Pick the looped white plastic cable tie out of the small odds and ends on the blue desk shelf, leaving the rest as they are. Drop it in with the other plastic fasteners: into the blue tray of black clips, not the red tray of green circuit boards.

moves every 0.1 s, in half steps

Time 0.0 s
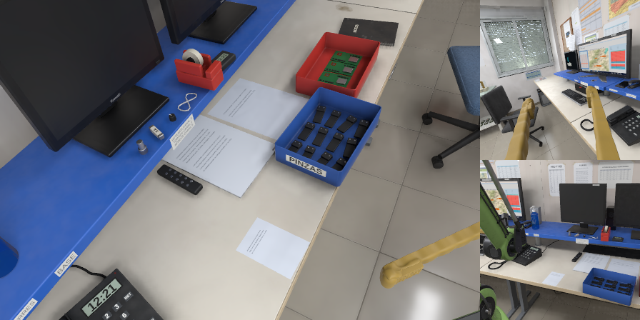C549 R532586274421507440439497579096e660479277

R502498498
R497500508502500498500
R493502523505502495500
R487504547505504491500
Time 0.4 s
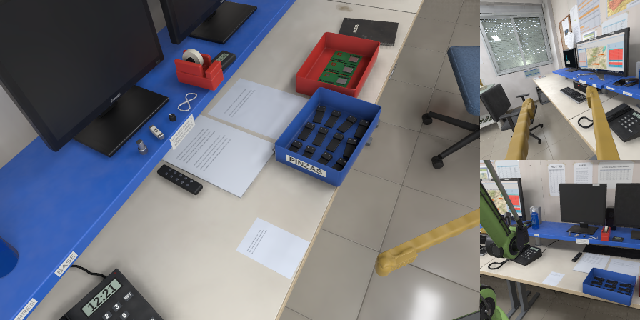C549 R531586279420511441440497580096e661479277

R483506566510504487500
R478510584512506486500
R475512591512506484491
R473514595513506482500
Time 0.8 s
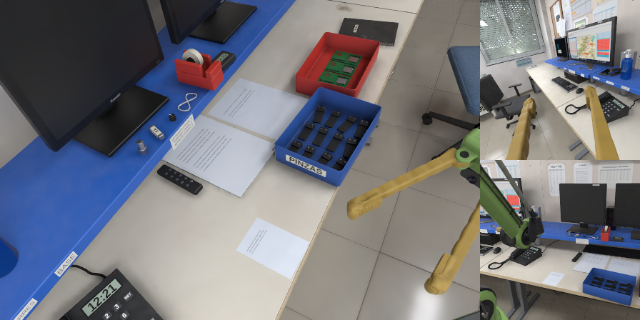C549 R526589298421525445442497582088e659479277

R468516597513506482481
R467518594510506483500
R463520594510504483478
R461522591512504484500
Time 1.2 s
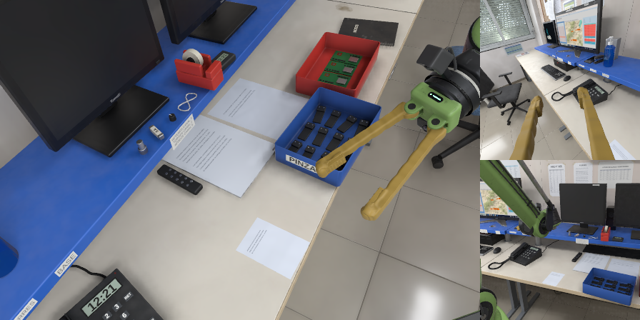C549 R519594320423539449444498583062e651479284

R461524589510504485483
R459526587510504485500
R457526591510502485483
R458526587510502485500
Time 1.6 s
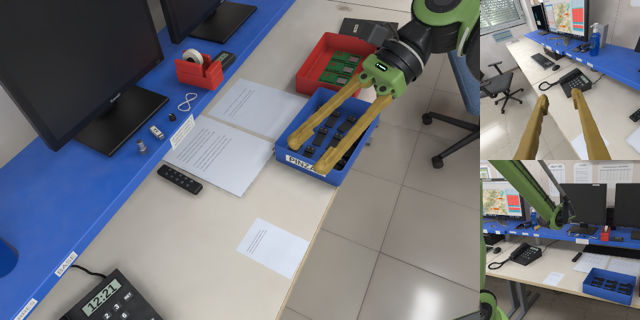C549 R510600341428551453445498583040e640481295

R456528587510502487485
R456530585508502487500
R454530584508502487485
R452530582510502487500
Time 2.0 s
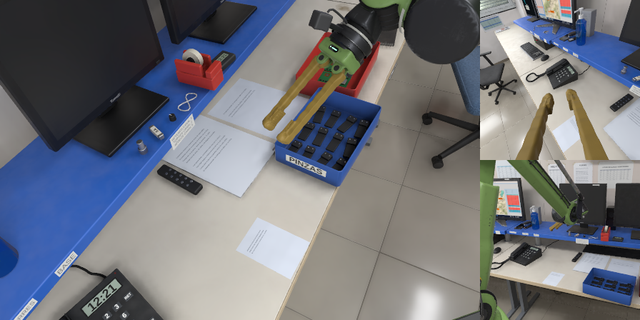C549 R499607361433560456445499584021e627486307

R454530582510502487488
R454530582508502487500
R452532584508502487500
R450534582508502489500
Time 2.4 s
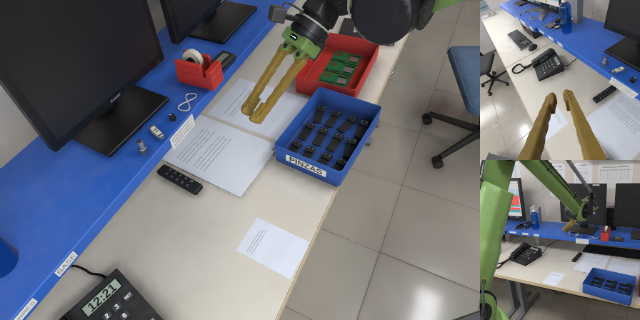C549 R489614380439569460445500584012e616494319

R450534580508502489500
R450534580508502489500
R450534580508502489500
R448534580510502487500
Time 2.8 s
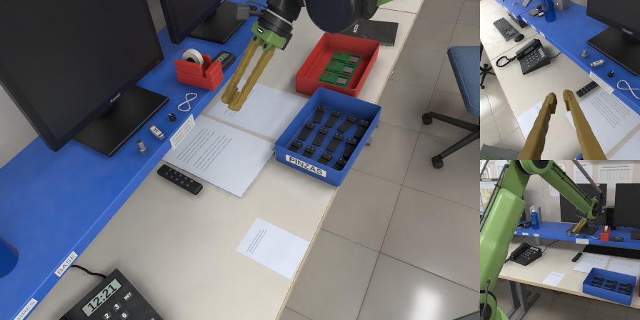C549 R478623398446576464446501584012e604504331

R446534579510502487500
R447534577508502489500
R447536577508502489500
R447534573510502489500
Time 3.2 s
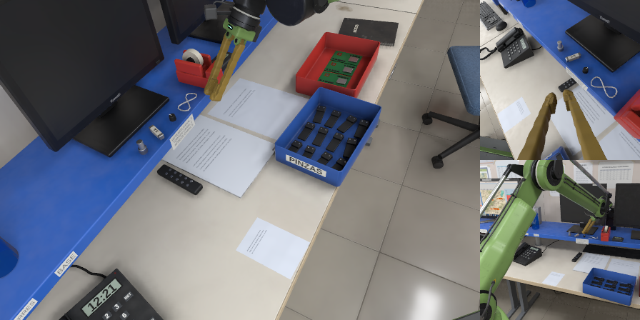C549 R466631416454583468446502584012e592519342

R451530564509502491500
R463524549507502493500
R473516533
R484506516502502498500
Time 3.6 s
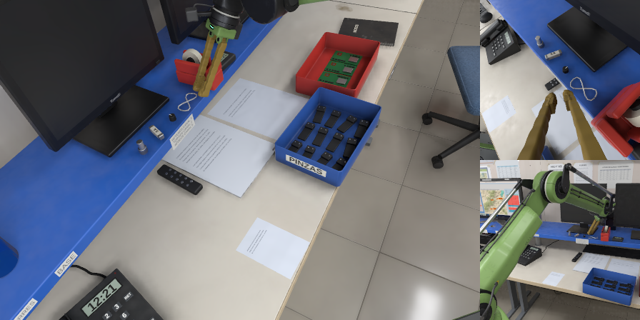C549 R458637427458586471447502585012e584533349

hold
hold
R500496498
hold
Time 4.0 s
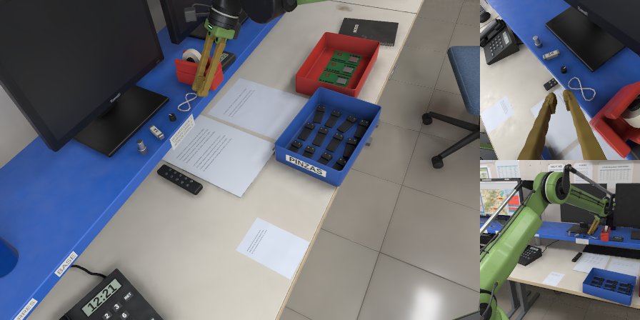C549 R458637427458586472447502585012e583534349

hold
hold
R501496496
hold
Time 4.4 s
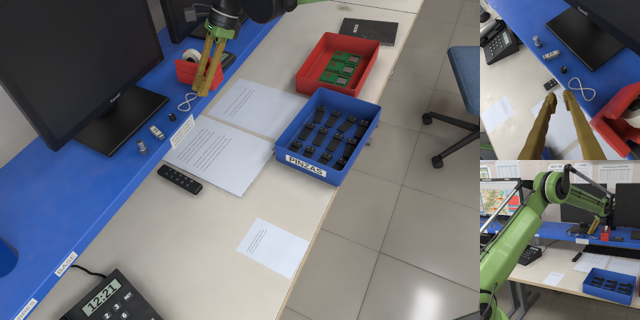C549 R458636427458586472447502585012e583534349

hold
R500496498
hold
R496500501
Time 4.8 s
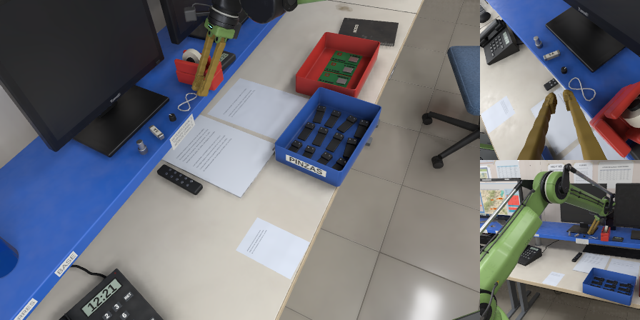C549 R458636427458586472447502585012e583533349

R484508510
R471520520
R464532525
R464538523
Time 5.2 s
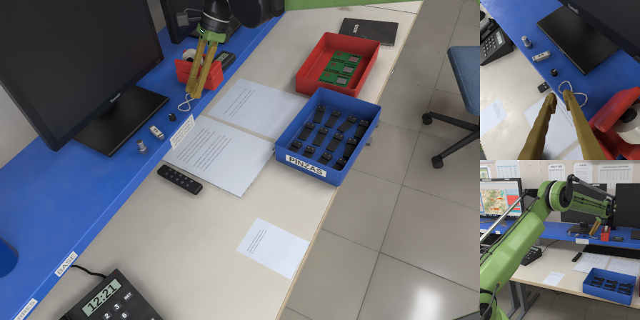C549 R451642432458586471447502585012e579542353

R476532513
R489526505
R498518502
R498512500
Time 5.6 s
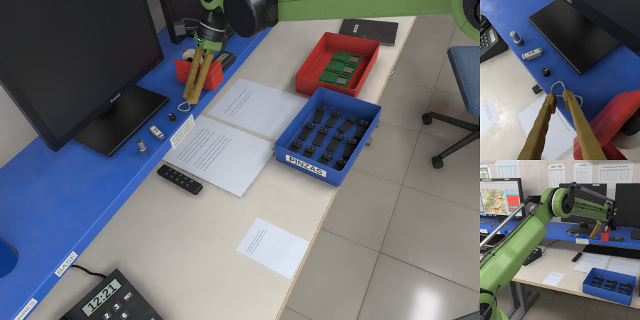C549 R449648433458586472447502585012e576550355

hold
hold
R500492498
R498488498
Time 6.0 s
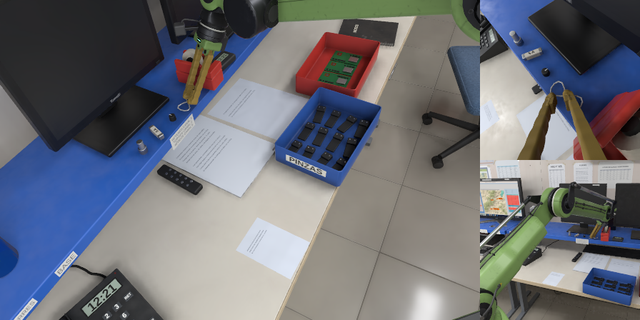C549 R449647433458586472447502585012e576550355

R486488498
R474494500
R472502500
R476508499
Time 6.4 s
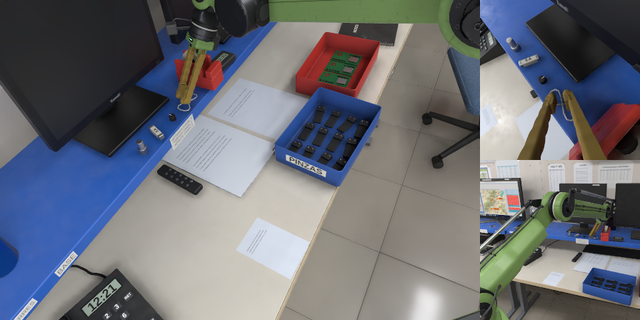C549 R444647433458586472447502585012e574554355

R486510498
R496510499
R502506500
R500504498
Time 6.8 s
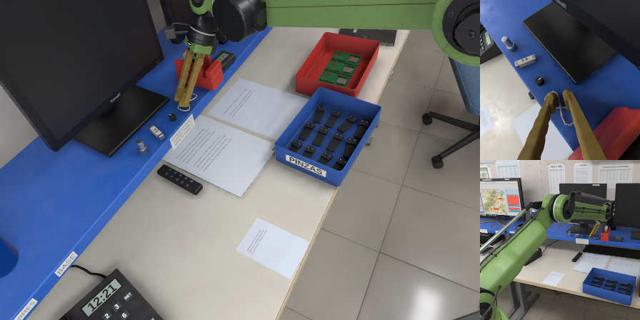C549 R443650433458586472447502585012e573557356

hold
hold
R500500498500500500493
hold
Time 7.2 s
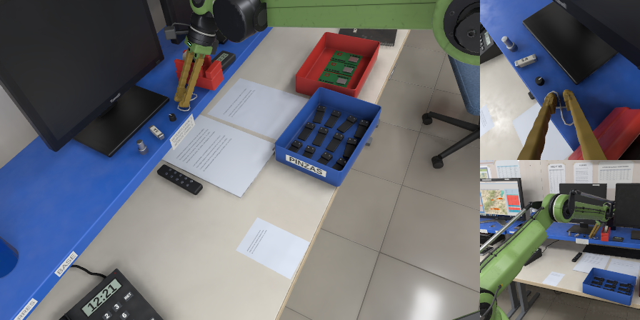C549 R443650433457586472447502585013e573556356

hold
hold
hold
hold
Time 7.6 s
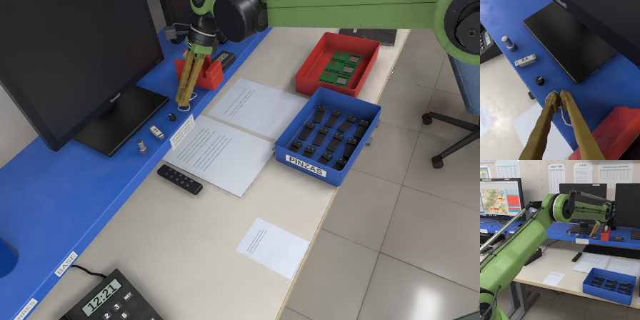C549 R443650433457586472447501585002e573556356

R498498500
R498488500
R498478498
R500468498
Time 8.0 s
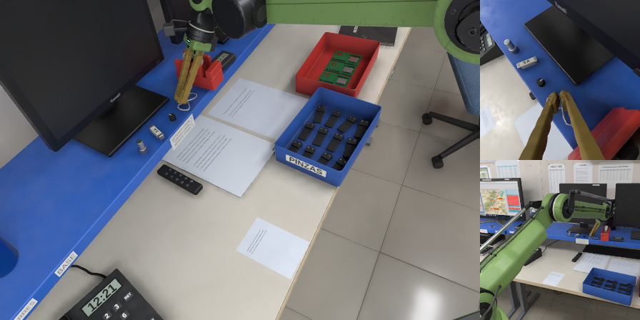C549 R442647433458586472447502585001e573556355

R500464498
R500472500
R500486498
R500494498
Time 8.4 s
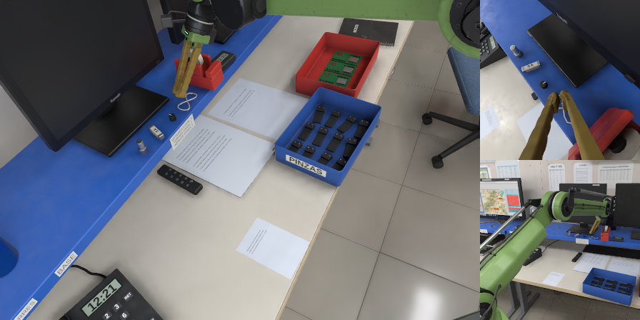C549 R443642433458586472447502585001e574554355

R505498497500500500510
R516504498
R528510500
R528516500
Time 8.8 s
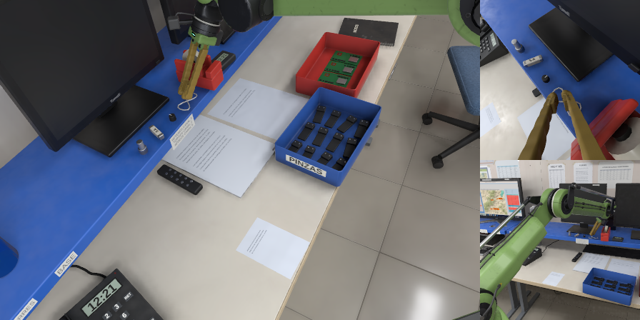C549 R447644433457586472447502585011e575551355

R520518499502500500500
R512516498
R506512499
R500508500
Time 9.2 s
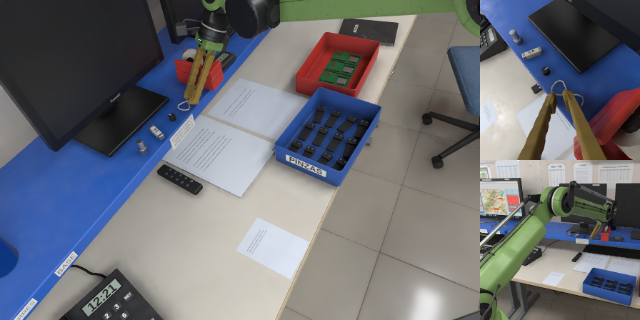C549 R449648433457586473447501585011e577549355

hold
R500494498
R498488498
R488486498
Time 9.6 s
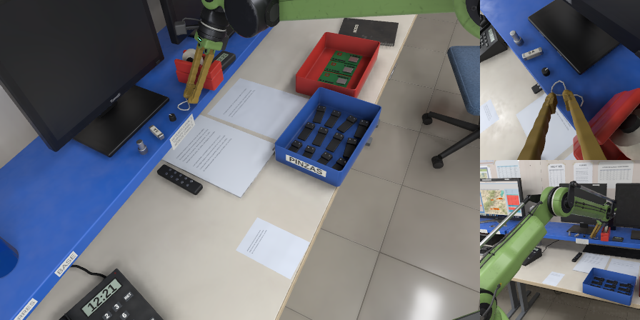C549 R449647433457586473447501585011e577549355

R476492499
R472502498
R476506499
R484508498
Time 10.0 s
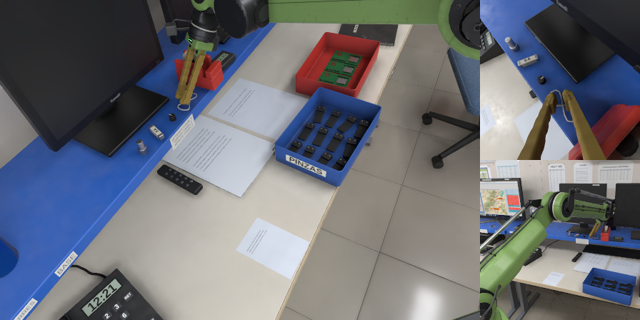C549 R443648433458586472447501585011e574554355

R494510499
R500508500
R500506500
hold
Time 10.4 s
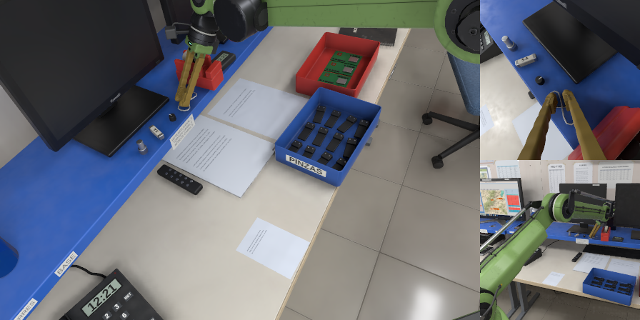C549 R443650433457586472447501585011e573556356

R500502500500500500495
hold
hold
hold
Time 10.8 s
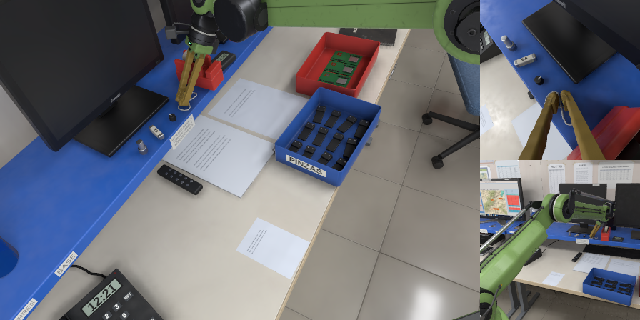C549 R443650434457586472447501585003e573556356

hold
R500492498
R500480498
R500470498
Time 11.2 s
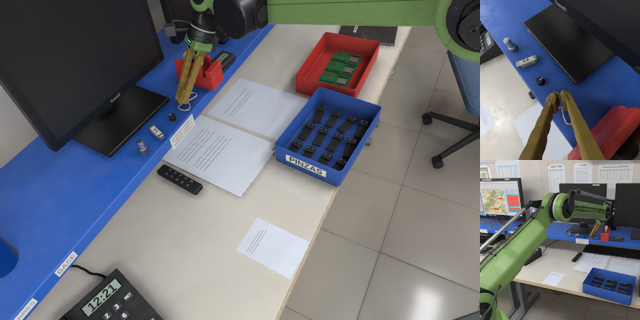C549 R443647433457586472447501585003e573555355

R500464498
R500468498
R500474498
hold
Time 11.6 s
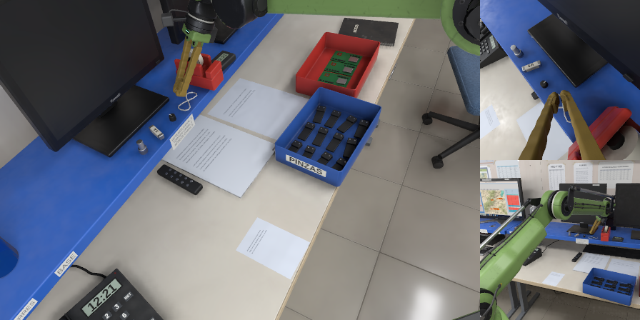C549 R443641433458586472447501585003e574553355

R500494498
hold
hold
R514508500500500500509
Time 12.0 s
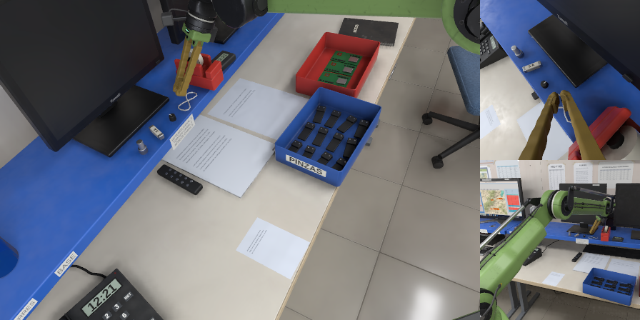C549 R443642433458586472447501585003e574552355

R530518502
R528522502
R518522499
R508518497
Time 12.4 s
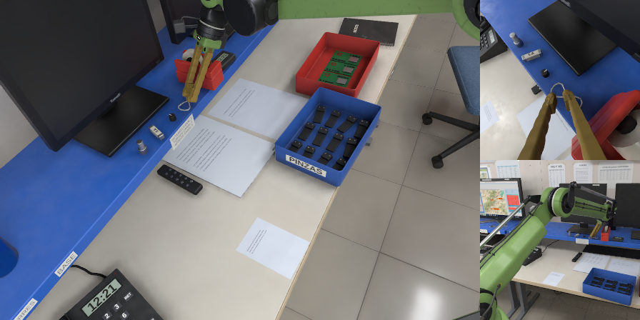C549 R449647434457586472447501585012e576549355

R504510499
R500506498
R500500498
R500492498
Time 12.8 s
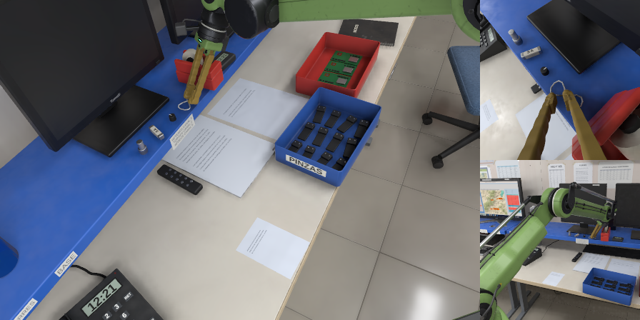C549 R449648434457586472447501585012e576550355

R498488500
R486488498
R474494498
R472502498
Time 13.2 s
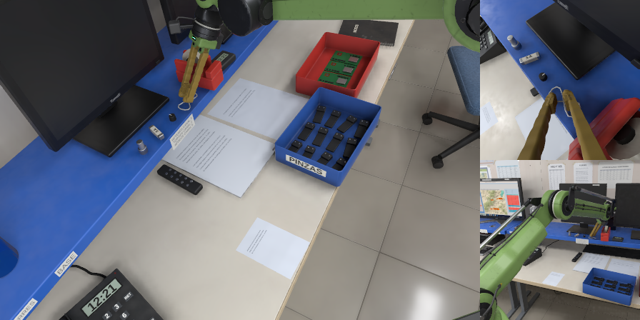C549 R445647434458586472447502585012e575552355

R476506499
R486508498
R496510499
R500508500
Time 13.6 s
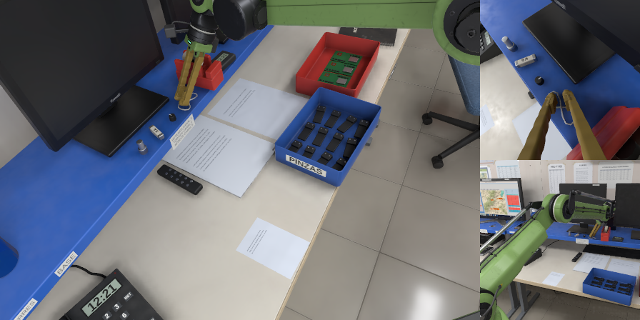C549 R443649434458586472447501585012e573557356

R500504500
R500500498
hold
hold
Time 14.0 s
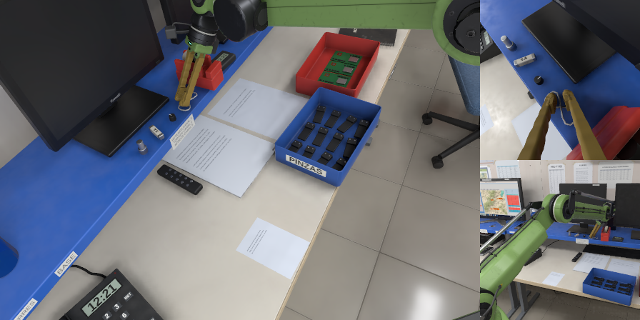C549 R443650434457586472447501585012e573557356

hold
hold
hold
R500502500
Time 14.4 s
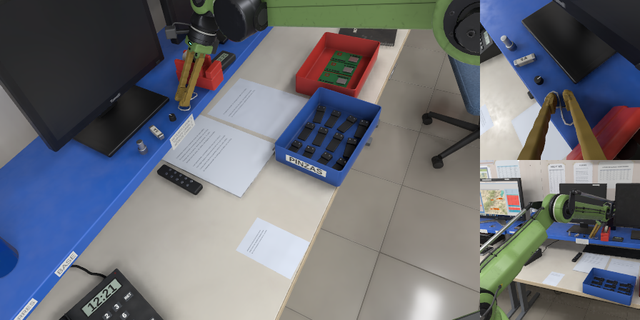C549 R443650434457586472447501585012e573557356

R500502500500500500494
hold
hold
hold
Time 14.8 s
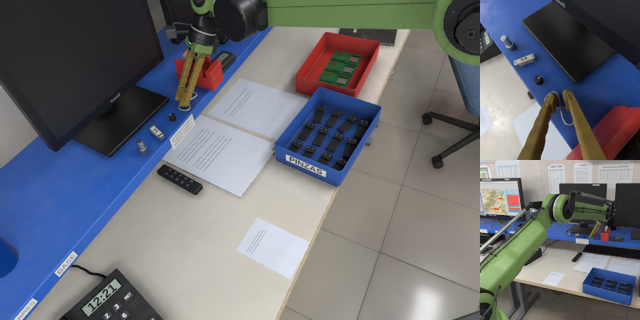C549 R443650434457586472447501585012e573557356

hold
hold
R500502498
hold
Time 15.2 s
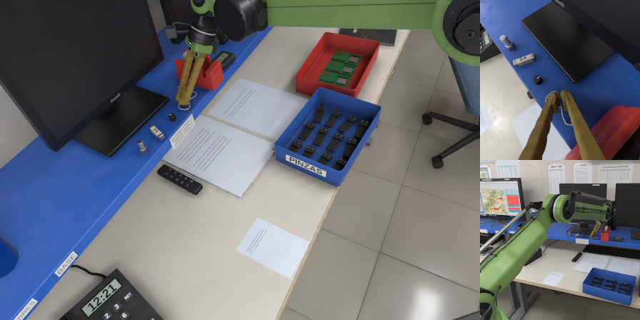C549 R443650434457586472447501585003e573557356

hold
R501494496
R499484496
R498470498
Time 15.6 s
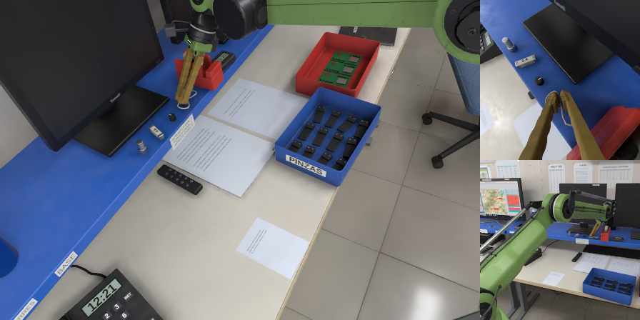C549 R443648434457586472447501585002e573556356

R500464498500500500497
R500468498
R500474500
R500484500
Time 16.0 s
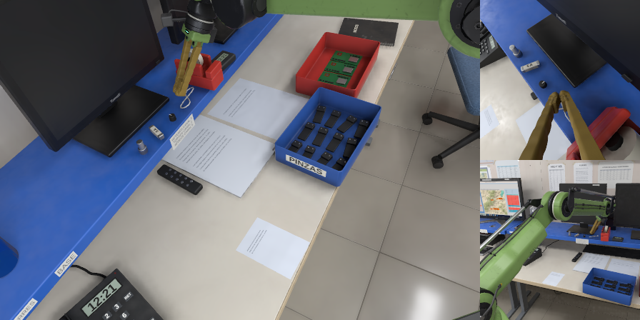C549 R443642434458586472447501585000e574554355

R500494498500500500506
hold
hold
hold
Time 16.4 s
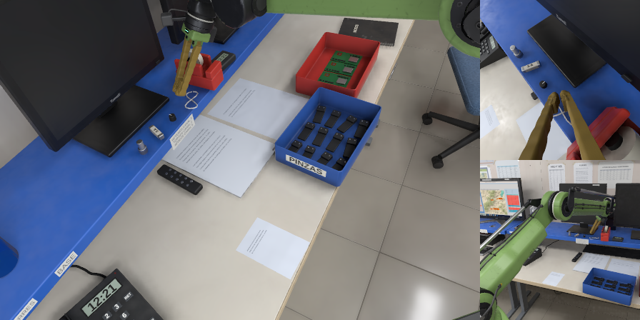C549 R443642434458586472447501585002e574554355

hold
R508502497500490500510
R513506496502478498500
R512510498503470496500
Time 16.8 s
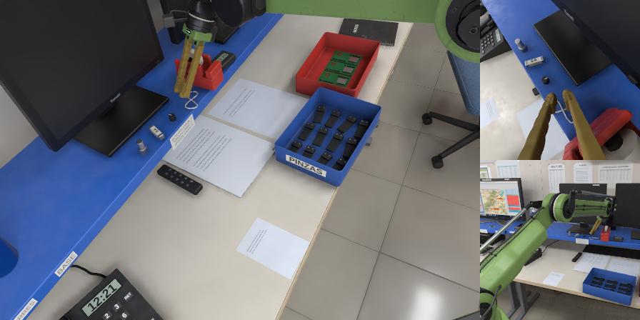C549 R445643434462587468438501578012e573556356

R510512497503466496500
R508512499502468498500
R506512497502472498500
R507512495502480498500
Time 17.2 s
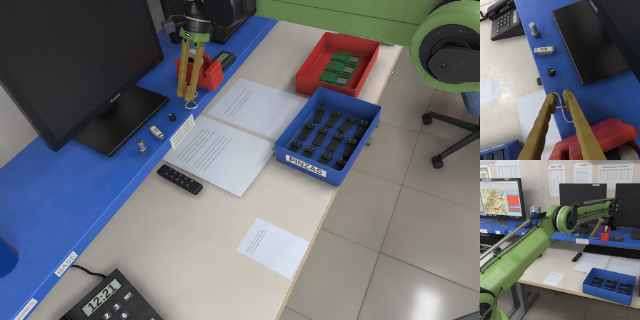C549 R446646433471588462422501562012e570570359

R507510493502486500500
R507504495
hold
R500498498
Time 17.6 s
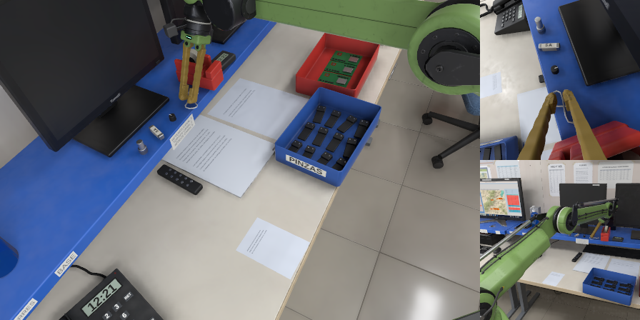C549 R448648433473588461419501559012e570571359

hold
hold
hold
R495498503498510500500
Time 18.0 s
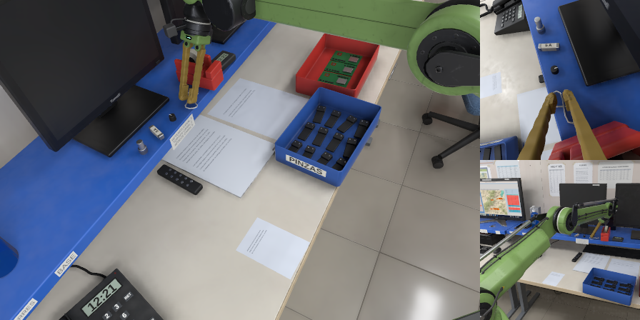C549 R447648433473588462420501560012e569571359

R495498503498520502500
R500502500498516502500
R498504500
R496512501
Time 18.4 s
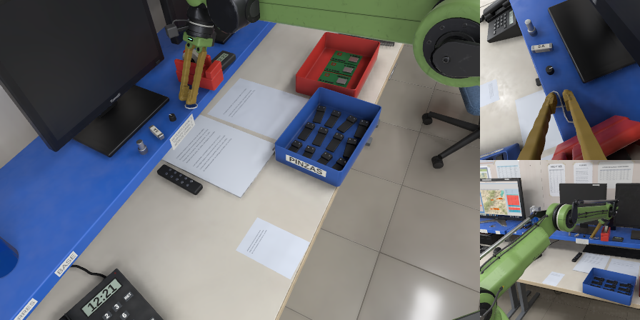C549 R447649434469587463425502567012e571567359

R500508498
hold
hold
R498502500500500500494
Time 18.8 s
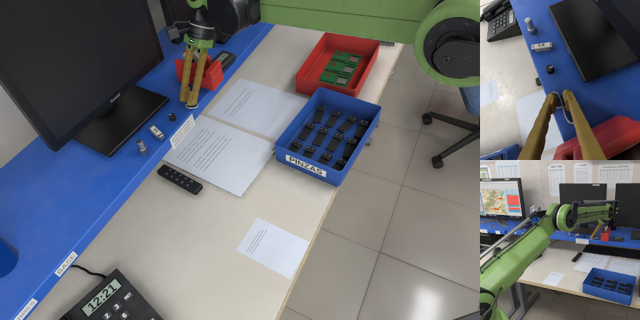C549 R447650433469587463425501566012e571567359

hold
hold
hold
hold
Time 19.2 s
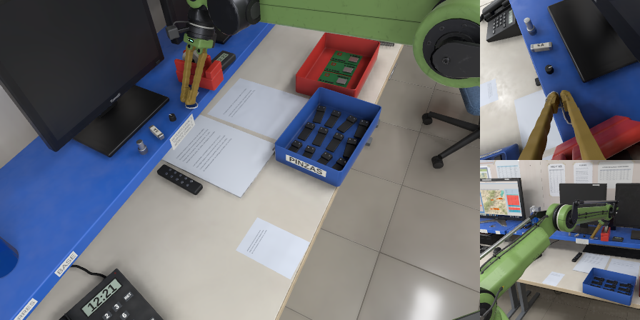C549 R447650434468587463425501566003e571568359

hold
hold
hold
R500496498
R500492498
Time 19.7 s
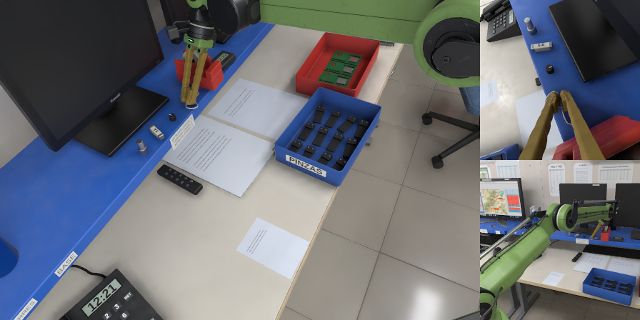C549 R447650434469587463425501566002e571568359

R498486498
R498480498
R498478498
R500478500
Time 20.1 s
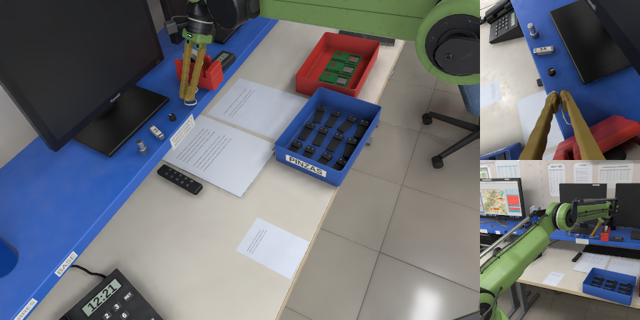C549 R447646433469587463425502566002e571566359

R498482500
R498486500
R498490500
hold
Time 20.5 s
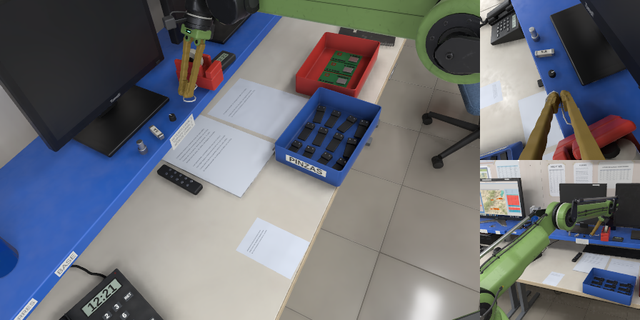C549 R447644433469587463425502566002e571566359

hold
R500498498
hold
hold
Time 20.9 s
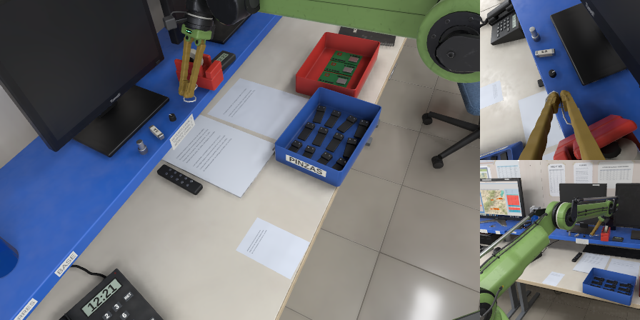C549 R447644433469587463425502566002e571565359

R517498492502502500500
R536498485502504500500
R547496480500508500500
R549502479500512498500
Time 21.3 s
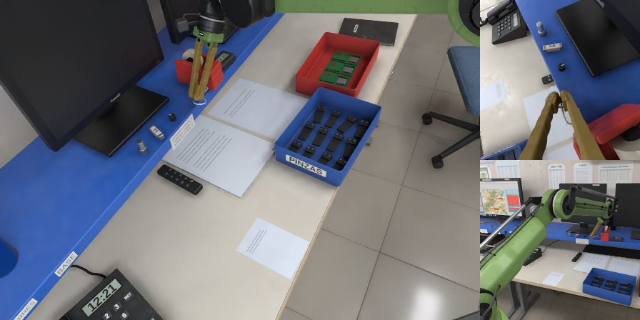C549 R455644430467587465429501570002e576551356

R554502475500514498500
R563502481500522500500
R574510488500530500500
R579510495498534498500
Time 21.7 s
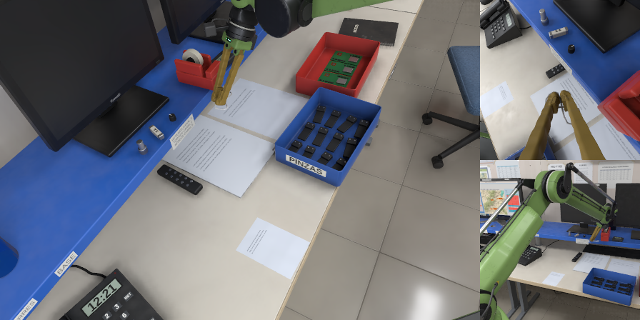C549 R470646427460587472444500583002e586532351

R575512500498536498500
R571516510500536498500
R571516510500534498500
R567520509500534498500
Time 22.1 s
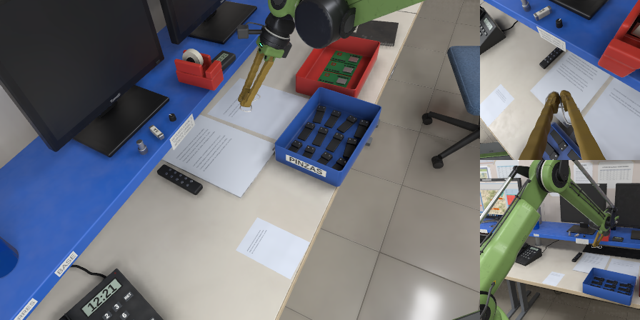C549 R486650429454587484469501595002e595521347

R567522511500536498500
R565522509500536498500
R565524509500536498500
R565528511500536498500
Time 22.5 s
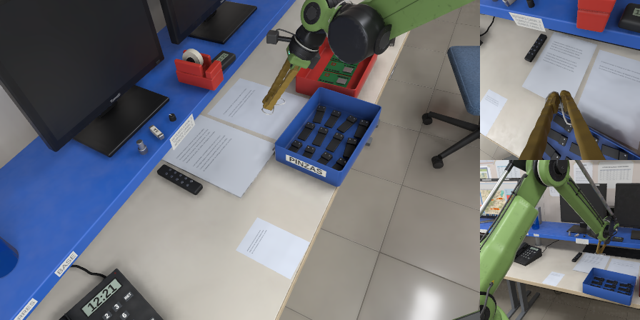C549 R500656432451587497497501600002e602515345

R564530507500534498500
R564536507500534498500
R565540509500536498500
R567544509498536498500
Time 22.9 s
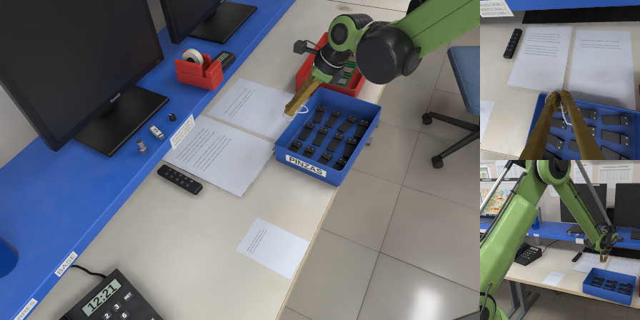C549 R515665434452587510524502597002e606513346

R568548507498536498500
R568556507500536498500
R566562507501532496500
R558560506501526496500
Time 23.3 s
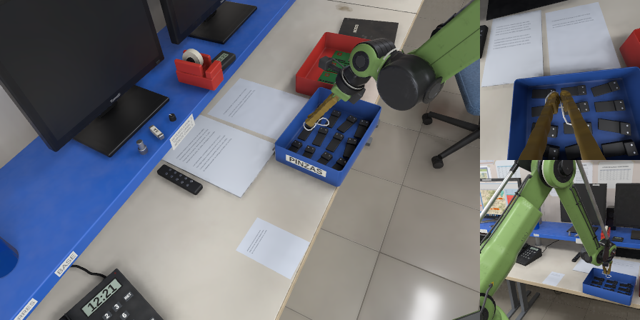C549 R530679436457588522548502588002e607515350

R548556505500522498500
R536548503500514498500
R526542502500508498500
R518534501498506498500
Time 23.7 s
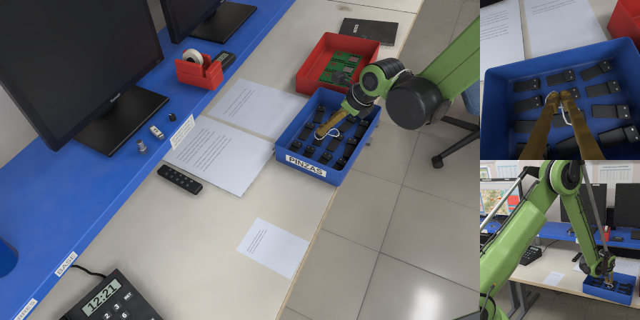C549 R537689437459587526557501582002e605521356

R512524500
R506514499
hold
hold
R500496498500500500512
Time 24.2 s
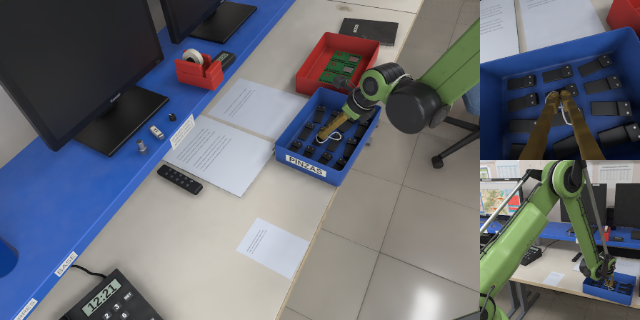C549 R538692437460588526557501582002e605524358

hold
hold
hold
hold
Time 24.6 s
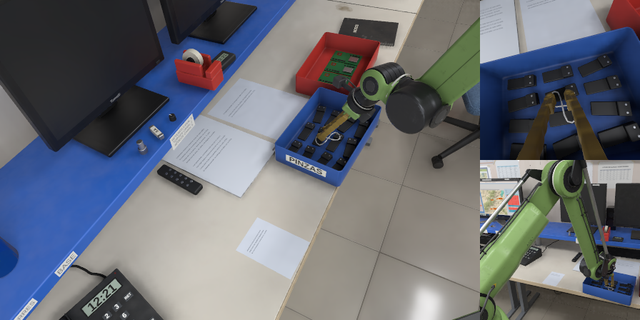C549 R538692437460588526557502582018e605524358

hold
R500498498502500500521
R502490498
R505478497500500500540
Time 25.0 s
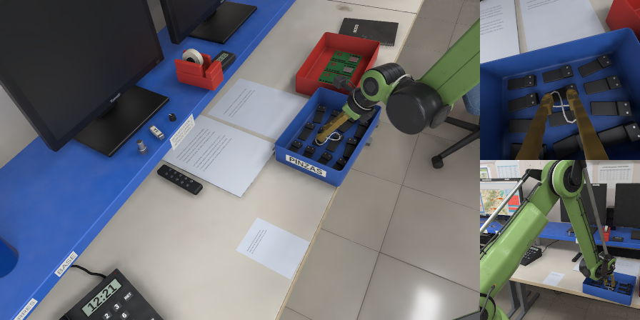C549 R538692437460588527557501582030e605523357

R507462495500500500540
R509450491500500500540
R516436488500500500540
R520424485500500500539
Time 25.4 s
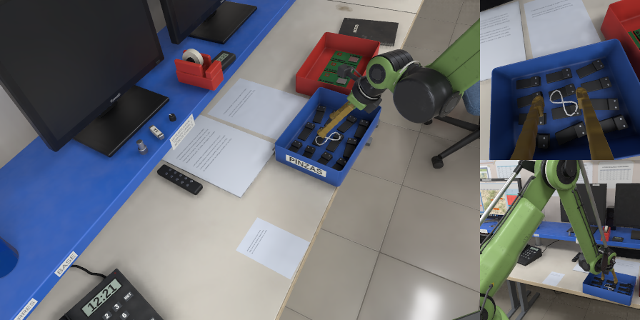C549 R541681435460588526557501582065e610515351

R525420481
R527420482
R525430483
R520442485
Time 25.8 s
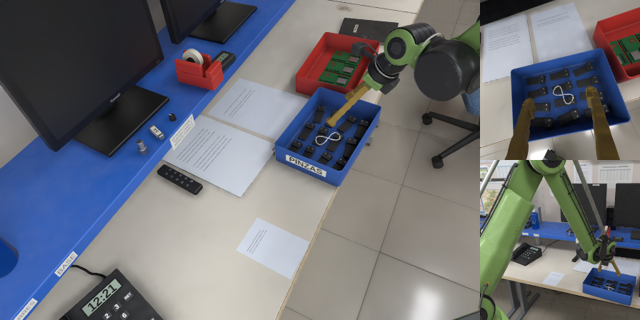C549 R546664432461588526557501582095e619503340

R514456488
R509470491
R505484495
R502494498
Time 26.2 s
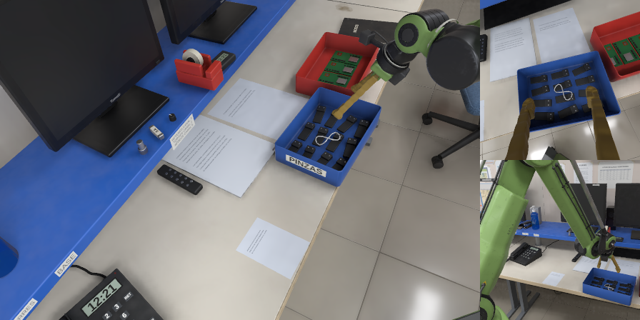C549 R549657430460588526557501582095e622498335

hold
hold
hold
hold
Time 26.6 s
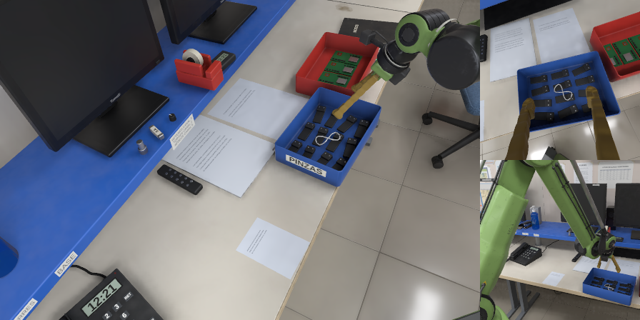C549 R549657430460588526557501582095e623498335

hold
hold
hold
hold
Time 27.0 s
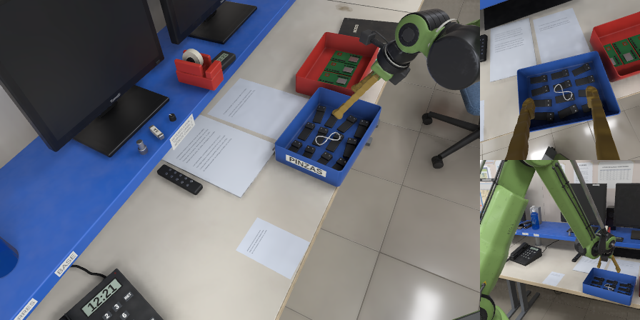C549 R549657430460588526557501582095e623498335

done
